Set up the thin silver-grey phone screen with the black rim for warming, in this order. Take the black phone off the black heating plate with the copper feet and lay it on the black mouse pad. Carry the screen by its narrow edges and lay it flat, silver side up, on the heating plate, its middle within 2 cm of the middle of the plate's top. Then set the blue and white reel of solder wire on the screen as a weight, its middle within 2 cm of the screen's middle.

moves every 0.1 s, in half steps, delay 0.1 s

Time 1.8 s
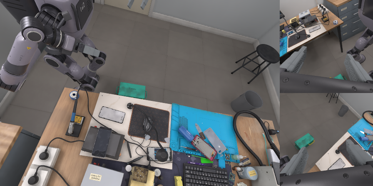C561 R470629368572563529564455437094e389651335 L518637473468550420428542555094e497653559

hold
R502500500
R508498499498500498500
R518496497491500495500
R528494496485498492500
R540492494480498489500e521486491
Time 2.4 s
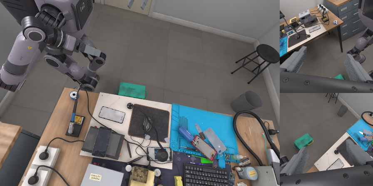C561 R472629367573562527563453438094e390650335 L518637473468550420428542555094e497653559

R551488490474498486500e527482488
R559482491467496481500e533474489
R566476492461496479500e531466487
R570470492452496477500e529458488
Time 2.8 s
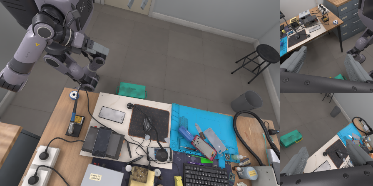C561 R482626366579559518559436451094e395646333 L518637473468550420428542555094e497653559

R574466493444494474500e531454491
R574458495437492473500e529446494
R572450496429492470500
R569448500423492471500
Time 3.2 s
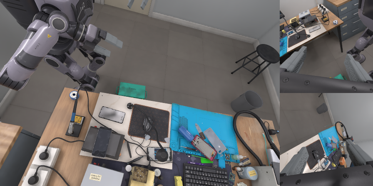C561 R497619364588548500547413483094e401635331 L518637473468550420428542555094e497653559

R563442505417490472500e519432503
R556438508409490473500e509428507
R546434511401490472500e502424514
R537442517400488476500e493426519
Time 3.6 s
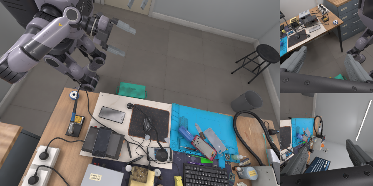C561 R511607365596524485528413540094e406621331 L518637473468550420428542555094e497653559

R527448518400490480500e487430522
R517454518399492485500e482432527
R511466517399494488500e476436530
R504476512402494492500e470442533
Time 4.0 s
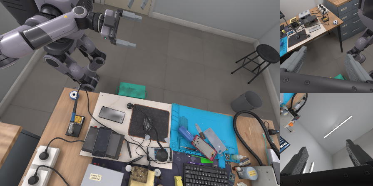C561 R517597369599498485513461591094e404605336 L518637473468550420428542555094e497653559

R497486507407496497500e466448533
R492496499413500501500e467454535
R489504494420502504500e465460535
R486508488428502506500e465466535
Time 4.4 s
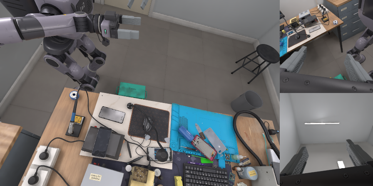C561 R517594370599488494510527596094e397594343 L518637473468550420428542555094e497653559

R485510482436502507500e466470531
R485512480447504508500e472476528
R485512480454504507500e475482526
R487512482465504507500
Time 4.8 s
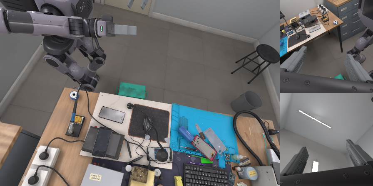C561 R514596367600491498508569572094e390588350 L518637473468550420428542555094e497653559

R490508485475504506500
R495504491484502504500
R497504496
hold
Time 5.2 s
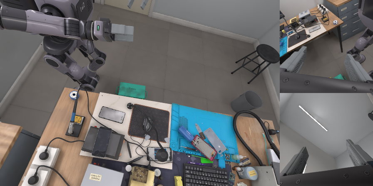C561 R511598364600494497506583556094e387586353 L518637473468550420428542555094e497653559

hold
hold
hold
R500500500498498500500
R502502498496494501500
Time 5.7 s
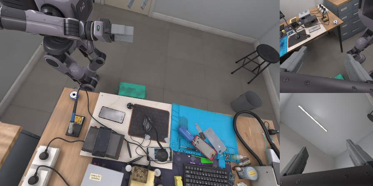C561 R511598364600494498506583556094e387586353 L518637473468550420428542555094e497653559

R501506496492492503500
R501512494491490505500e496518486
R501516492487486508500e495524482
R502524486483484511500e497532476
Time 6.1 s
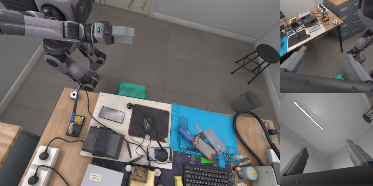C561 R512600363600497504500586551094e386589351 L518637473468550420428542555094e497653559

R503536477480486515500
R502550471476486518500
R501564465473486522500
R499582454472488528500e507556467
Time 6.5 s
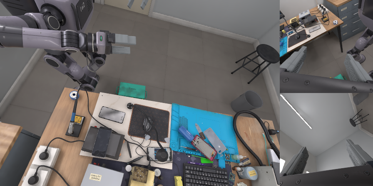C561 R512608358598510515485592536094e386597345 L518637473468550420428542555094e497653559

R498596442470492533500e511560468
R496612430467498539500e517566467
R492624420466502543500e522562471
R489632409467506547500e528558474
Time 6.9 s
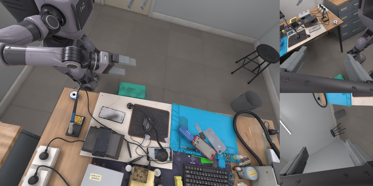C561 R511630345591538515460591513094e388611338 L518637473468550420428542555094e497654559

R482636402465508552500e535558477
R475634399464512556500e537562478
R469626397464516556500e544558481
R463612398466520556500e546552485
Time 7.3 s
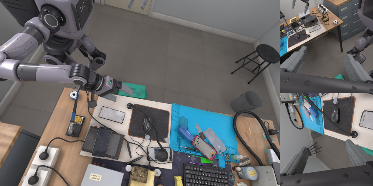C561 R507658325571570496429571496094e395623333 L518637473468550420428542555094e497653559

R458598403466524556500
R455580412467526553500
R454562422467526549500
R454544432468524545500e546532497
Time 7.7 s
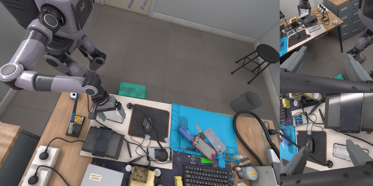C561 R498677305537587467407537496094e405634330 L518637473468550420428542555094e497653559

R457528444471524539500e542520498
R463512455473524534500e539520502
R470504464476520530500
R476500473479518523500
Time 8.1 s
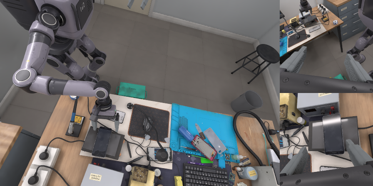C561 R490682294505584446401511507094e414640330 L518637473468550420428542555094e497654559

R481496481482514517500
R486496490488510512500
R491496495493506507500
hold
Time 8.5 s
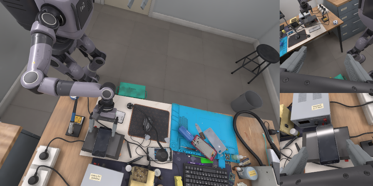C561 R486681290491577437401501515094e419643331 L518637473468550420428542555094e497653559

R500500498
hold
hold
R501512490500500500488
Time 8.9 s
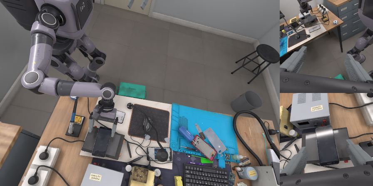C561 R486681290490577436401500516094e420643331 L518637473468550420428542555094e497653559

R501526478500498500500
R499544468
R501554464500496500500
R500554472
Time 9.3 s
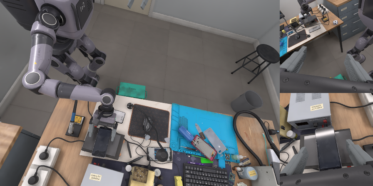C561 R486687285490577437401500515086e420644331 L518637473468550420428542555094e497653559

R499546482
R499534490
R499524494
R500512498
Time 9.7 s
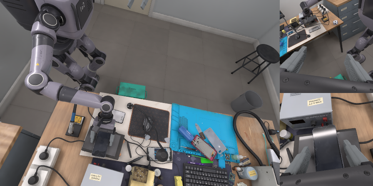C561 R486696281491577436401500514082e420646332 L518637473468550420428542555094e497653559

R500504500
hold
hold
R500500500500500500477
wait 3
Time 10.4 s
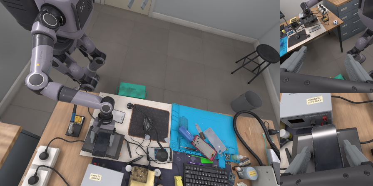C561 R486697281491577436401500514082e420647332 L518637473468550420428542555094e497653559

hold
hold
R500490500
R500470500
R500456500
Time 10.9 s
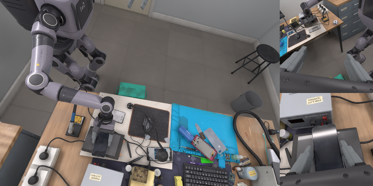C561 R486697281491577436401500514068e420646332 L518637473468550420428542555094e497653559

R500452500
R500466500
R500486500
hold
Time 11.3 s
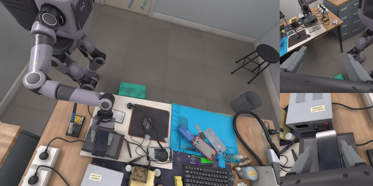C561 R486688281491577436401500514068e420644331 L518637473468550420428542555094e497653559

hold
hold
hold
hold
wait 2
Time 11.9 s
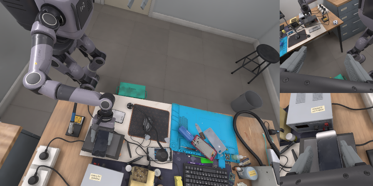C561 R486688281491577436401500514059e420644331 L518637473468550420428542555094e497653559

R500500500500500500523
hold
hold
hold
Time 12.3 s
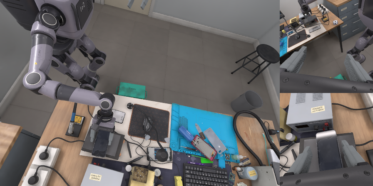C561 R486688281491577436401500514083e420644331 L518637473468550420428542555094e497653559

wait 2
R500506502
R499520504
R499532504
R500536502
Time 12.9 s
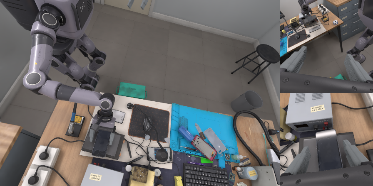C561 R486690282491577436401500514082e420645331 L518637473468550420428542555094e497653559

R500532500500502500500
R500526500
R500516500
R500508500
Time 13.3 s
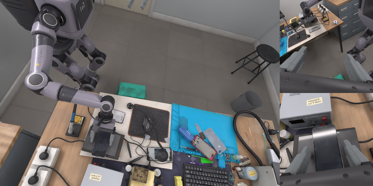C561 R486696282491577436401500515082e420647332 L518637473468550420428542555094e497653559

hold
hold
R500500500500500500477
hold
hold
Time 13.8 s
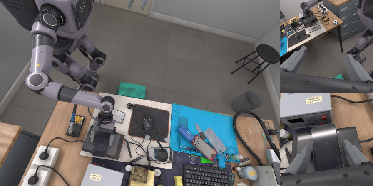C561 R486697282491577436401500515082e421647332 L518637473468550420428542555094e497653559

hold
hold
hold
R500490500
R500470500
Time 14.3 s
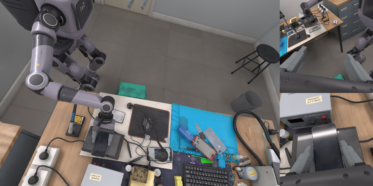C561 R486697282490577436401500515068e421647332 L518637473468550420428542555094e497653559

R500456500
R500452500
R500466500
R500482500
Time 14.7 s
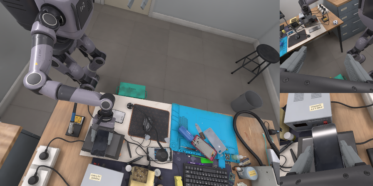C561 R486689282491577436401500515068e420645331 L518637473468550420428542555094e497653559

hold
hold
R500500500
R507494507500496500500
R519484517500488500500
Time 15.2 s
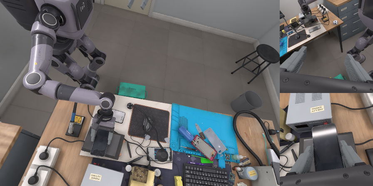C561 R486688282491577436401500515068e420644331 L518637473468550420428542555094e497653559

R537470535500480500500
R556462550500470500500
R570458563500464500500
R572460566500462500500e529498504
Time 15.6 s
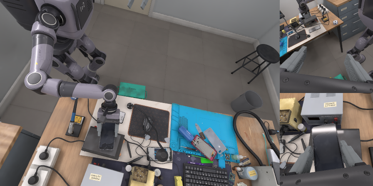C561 R495682290502577436400500497068e421644331 L518637473468550420428542555094e497653559

R577462570500460500500e533498505
R581466571500460500500e540502508
R585474572500460500500e544506512
R589480572500462498500
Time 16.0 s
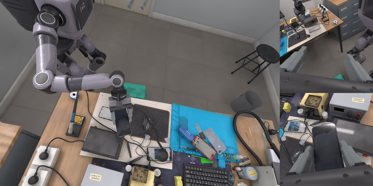C561 R512674305520577439405500469068e428644333 L518637473468550420428542555094e497654559

R593488571500462498500
R597498569500462500500
R598508562500460500500
R597516557500460498500
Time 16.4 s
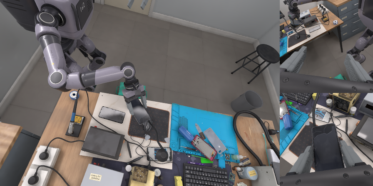C561 R532672320536577447417500444068e440646337 L518637473468550420428542555094e497653559

R593520545500460498500
R586524534500460498500
R578528523500462498500
R571530514500462498500
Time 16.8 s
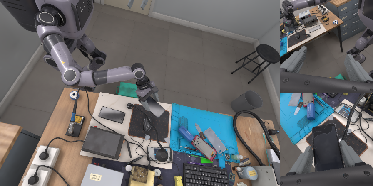C561 R551677329550577460437500422068e451648343 L518637473468550420428542555094e497653559

R568536506500460498500
R563544501500460498500
R554560498500464498500
R544578498500470498500
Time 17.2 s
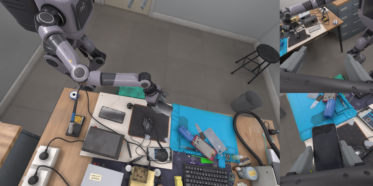C561 R565686331559577476462500408068e459650350 L518637473468550420428542555094e497653559

R528580496498480498500
R512564496
R501538496500498500500
R500516498
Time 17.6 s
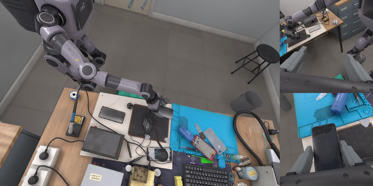C561 R570700330562576483474500404068e465654357 L518637473468550420428542555094e497653559

hold
hold
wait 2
R500516502
R503532506
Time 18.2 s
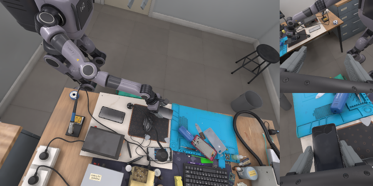C561 R570701330562577483474500403068e466654358 L518637473468550420428542555094e497654559

R503544506
R503542504
R500534500
R500522500
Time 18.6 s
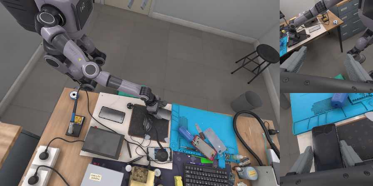C561 R570709331562577483474500403068e468657361 L518637473468550420428542555094e497654559

R500512500
hold
hold
R500502500
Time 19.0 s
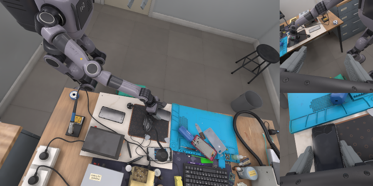C561 R571712331562577483474500403068e469657363 L518637473468550420428542555094e497653559

R500502500500500500511
hold
hold
hold
R500498500
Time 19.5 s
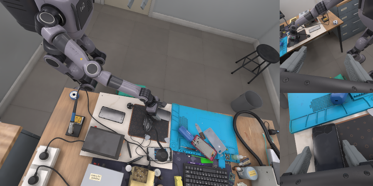C561 R571712331562577483474500403079e469657363 L518637473468550420428542555094e497654559

R496480501
R489456506500500502500
R468434515503498508500
R447422524504498516500
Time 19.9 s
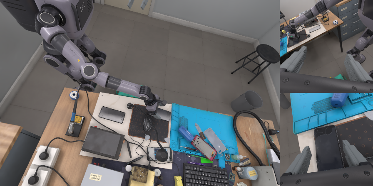C561 R569706332561577483474500403079e466657359 L518637473468550420428542555094e497654559

R429420525505498519500
R418424522507498519500
R404442510507498517500
R393460498504498514510
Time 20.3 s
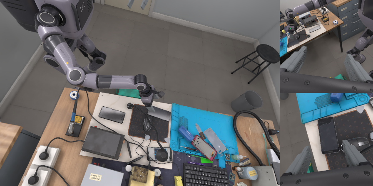C561 R553690337551585486475500403079e455652346 L518637473468550420428542555094e497654559

R387482486504498512500
R386498480503500508500
R386510478503500506500
R385514476503500506506
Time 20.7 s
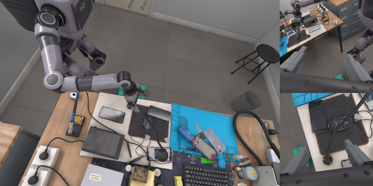C561 R530687334546588488475500403089e436649335 L518637473468550420428542555094e497654559

R387518476503498506500
R391522475501498504500
R396526477501500504500
R404528478503500504500
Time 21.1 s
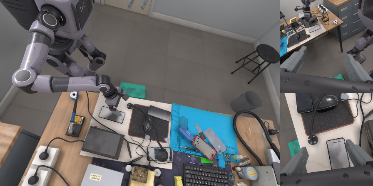C561 R506691329543590489475499403094e413640330 L518637473468550420428542555094e497654559

R427526482503500504500
R454524487
R479516493
hold
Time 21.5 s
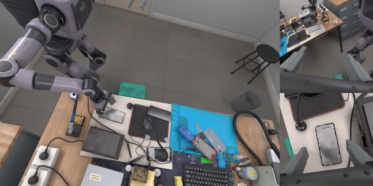C561 R492697325541590490475500403094e399630331 L518637473468550420428542555094e497654559

hold
hold
R506514499500498500489
R512530498
R518550497500498502500
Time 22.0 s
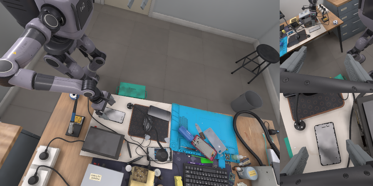C561 R493698325541590490476500403094e399630331 L518637473468550420428542555094e497653559

R519558495498498500500
R516556498
R508546499500498500500
R506532497
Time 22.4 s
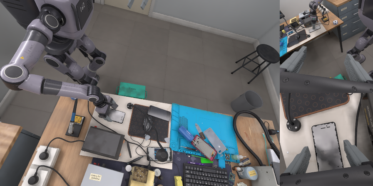C561 R496709325541591490477500403083e405636330 L518637473468550420428542555094e497653559

R504522497
R502512500
hold
hold
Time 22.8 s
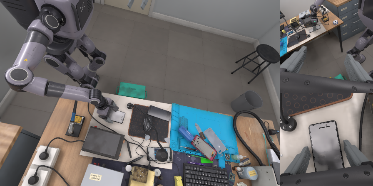C561 R497714324541591491478500403083e406638330 L518637473468550420428542555094e497653559

R500500500500500500484
hold
hold
hold
hold
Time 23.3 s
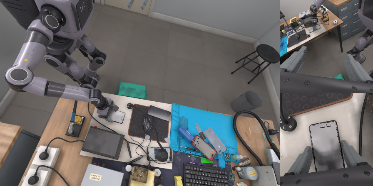C561 R497714324541591491478500402072e406638330 L518637473468550420428542555094e497654559

hold
R500498500
R500480500
R500460500
R500454502
R500460500
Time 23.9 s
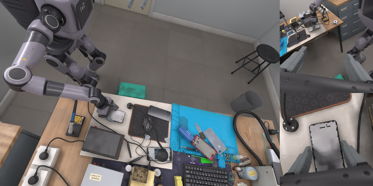C561 R497710324541591491478500403072e405637330 L518637473468550420428542555094e497654559

R500476500
hold
hold
R500500500
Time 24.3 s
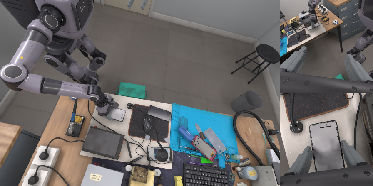C561 R497705324541591491478500403072e404635330 L518637473468550420428542555094e497654559

R500496498500500500504
R499482492
R495466482
R490452461
R487444437
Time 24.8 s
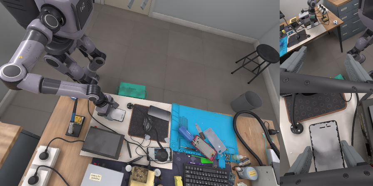C561 R496701323541591491478500402072e403634330 L518637473468550420428542555094e497654559

R484450417500498498500
R482460408
R479476400500498500500
R479492398
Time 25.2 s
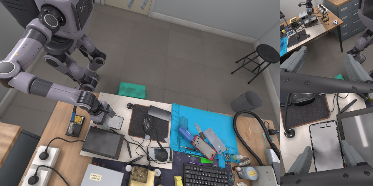C561 R493691307542591491479500402072e401631331 L518637473468550420428542555094e497654559

R480508402
R481522414
R487532441
R493538469498500500500
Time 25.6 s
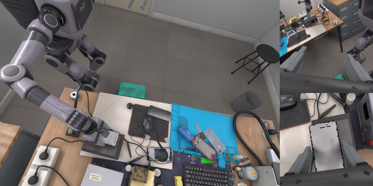C561 R489692287541591492479501402072e406636330 L518637473468550420428542555094e497654559

R499534490
R500524498
R500512500
hold
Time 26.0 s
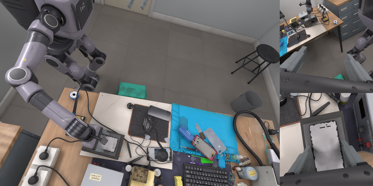C561 R488699283541591492480500402072e408638330 L518637473468550420428542555094e497654559

hold
R500504500500500500512
hold
hold
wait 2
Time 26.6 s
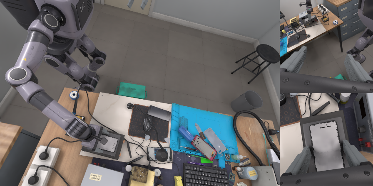C561 R488699283541591492480500402084e408638330 L518637473468550420428542555094e497654559

hold
R498494500
R492476503500498500500
R478454513500490500500
R455442527500480500500
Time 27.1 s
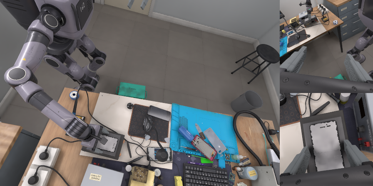C561 R488697283541591492480500402084e407637330 L518637472468550420428542555094e497654559

R435440542500472500500e427438513
R423440552500466500500
R416442559500464500500
R412448563500462500500
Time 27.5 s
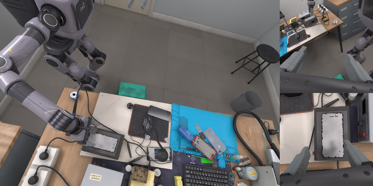C561 R476685291542591499498500400084e393625333 L518637473468550420428542555094e497653559

R413454567500460500500
R413460571502460500500
R414468575502460500492
R415476581500462500500
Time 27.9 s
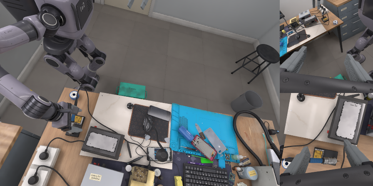C561 R457675304541591510526499403084e377615341 L518637473468550420428542555094e497653559

R418486587500464502500
R423496592500466502500e434496560
R429508595502468502494
R438522600502472502500
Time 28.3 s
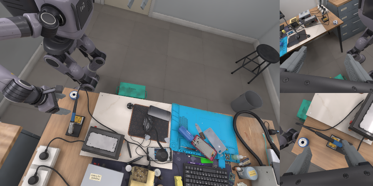C561 R440671322537591520549499413076e362611354 L518637473468550420428542555094e497653559

R453540596502478500500
R474564587500484500500
R496582569
R511592551502496502500
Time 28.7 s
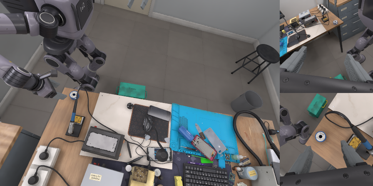C561 R430679342533591526563499422070e352612365 L518637473468550420428542555094e497654559

R517584532
R515564518
R509538509
hold
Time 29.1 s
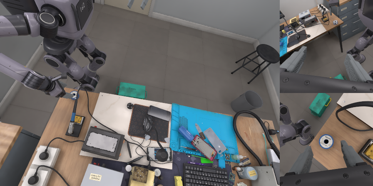C561 R433696350532590528564500423070e355614360 L518637473468550420428542555094e497654559

hold
R500500500
hold
R503506504
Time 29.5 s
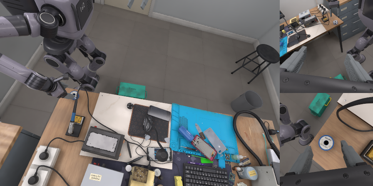C561 R433698350532591528564500423070e356614359 L518637473468550420428542555094e497654559

R508518511
R513534516e513512480
R514552514e520518471
R512558510
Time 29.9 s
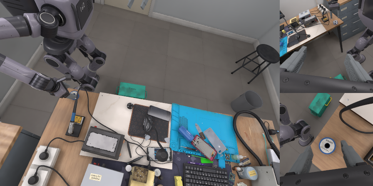C561 R435703353532591528564500423070e358615357 L518637473468550420428542555094e497654559

R507552507
R505540503498500500500
R502528502
R502518500
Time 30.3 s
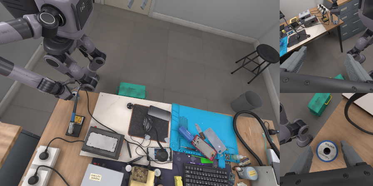C561 R437713354532591527564500423070e363618350 L518637473468550420428542555094e497654559

hold
hold
hold
R498500502500500500474
hold
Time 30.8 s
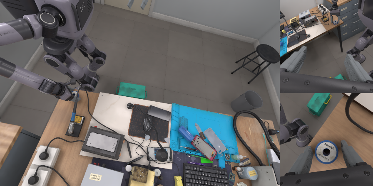C561 R437715354532591527564500423070e364619349 L518637473468550420428542555094e497654559

R500500500
hold
hold
hold
R500488500
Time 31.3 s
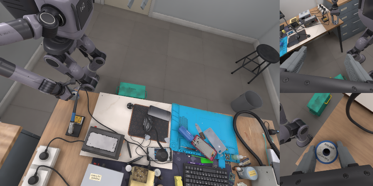C561 R437715354532591527564500423051e364619349 L518637473468550420428542555094e497654559

R500468500
R500456500
R500456500
R500468502
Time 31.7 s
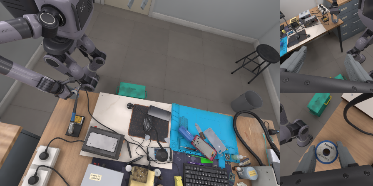C561 R437709354532591527564500423051e362617352 L518637473468550420428542555094e497654559

R500484502e487502510
R500496500e494506503
hold
R500500500
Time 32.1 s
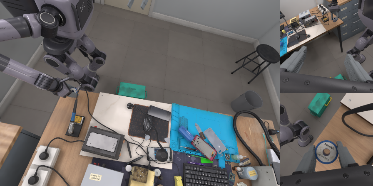C561 R437705354532591527564500423051e360616354 L518637473468550420428542555094e497653559

R497490492500502500500
R491474479500506500500
R484456460500510500500
R477440439500516500500
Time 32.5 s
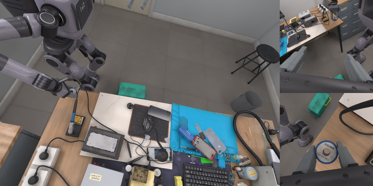C561 R436703352533591526563500422051e359616355 L518637473468550420428542555094e497653559

R477430425500522498500
R480426416502524498500
R491426412502526500500
R505428410500530500500e512494488
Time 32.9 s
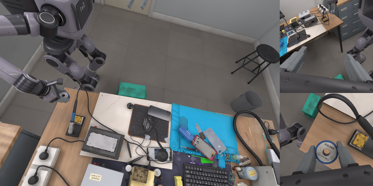C561 R431689337537591522551500414051e354613362 L518637473468550420428542555094e497653559

R525436411500534500500
R546444412500536500500
R567456417500538500500
R584472423500538498500
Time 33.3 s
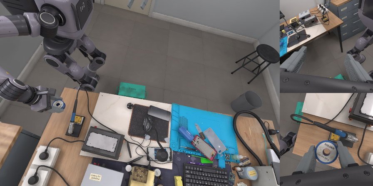C561 R436676318540591513529501404051e359611356 L518637473468550420428542555094e497653559

R593488430498540498500
R598502435498540498500
R598514439500540500500e577518446
R599526441500540500500e579532448
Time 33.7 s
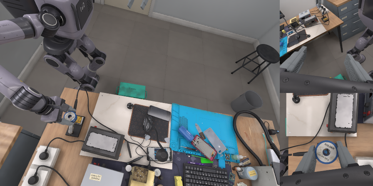C561 R455672303542591501501500400051e374610345 L518637473468550420428542555094e497653559

R597538443500540498500e582542452
R595544448498538498500e581556458
R590552450498536500500
R582560454498536500500
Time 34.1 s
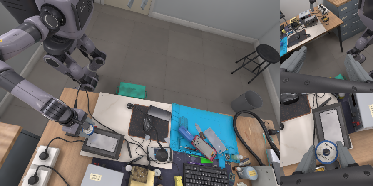C561 R475680291541591489473501404051e391619334 L518637473468550420428542555094e497653559

R565564464500530500500
R543558478498518498500
R522546487498508498500
R507534495
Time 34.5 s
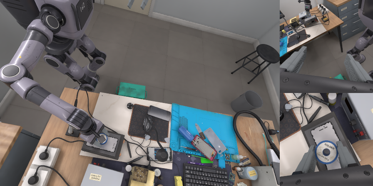C561 R489692284537591481454501411051e405636330 L518637473468550420428542555094e497653559

R502522500
R500508500498500500500
hold
hold
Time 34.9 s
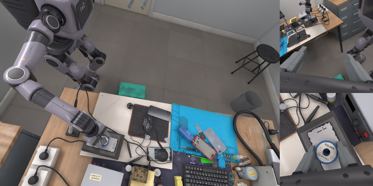C561 R490697283537591480452500412051e407638330 L518637473468550420428542555094e497653559

R500504500
R500506500
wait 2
R500506500
hold
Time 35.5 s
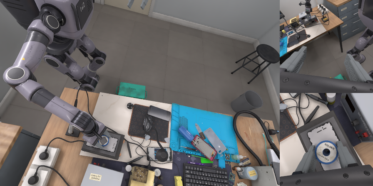C561 R490697283537590479452500412051e407638330 L518637473468550420428542555094e497653559

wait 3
R500502500
R500502500502500500521
R500500500
hold
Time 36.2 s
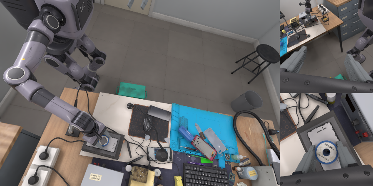C561 R490697283537591480452500412051e407638330 L518637473468550420428542555094e497654559

hold
R500496500
R498482502
R496462503
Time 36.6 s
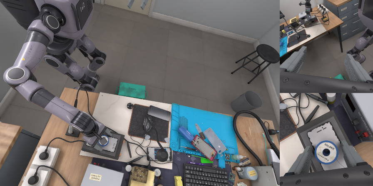C561 R490697283537591480452500412072e407638330 L518637473468550420428542555094e497653559

R489438506
R479422511
R466414519
R455416527
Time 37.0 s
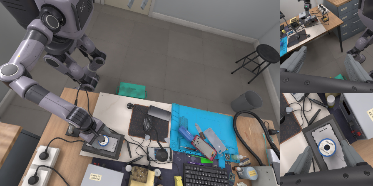C561 R487686284537591480452500412072e403633330 L518637473468550420428542555094e497653559

R450426530
R449438528e445448522
R459456522
R470474517
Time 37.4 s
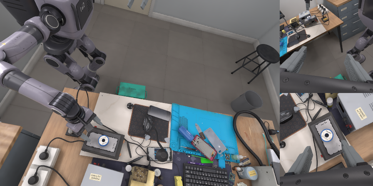C561 R477670290537590480452500412072e392620334 L518637473468550420428542555094e497653559

R485490508
hold
R500500500
hold
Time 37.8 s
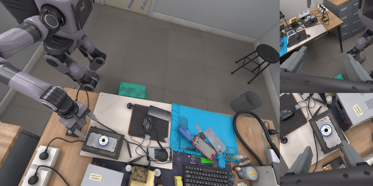C561 R473666292537591480452500412072e388616336 L518637473468550420428542555094e497654559

hold
hold
hold
hold
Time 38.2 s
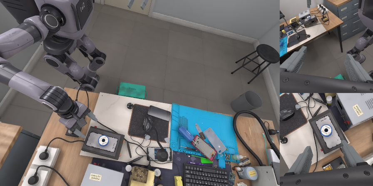C561 R473666292537591480452501412072e388616336 L518637473468550420428542555094e497653559

hold
hold
hold
hold
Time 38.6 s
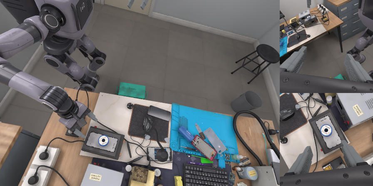C561 R473666292537591480452501412072e388616336 L518637473468550420428542555094e497653559

done
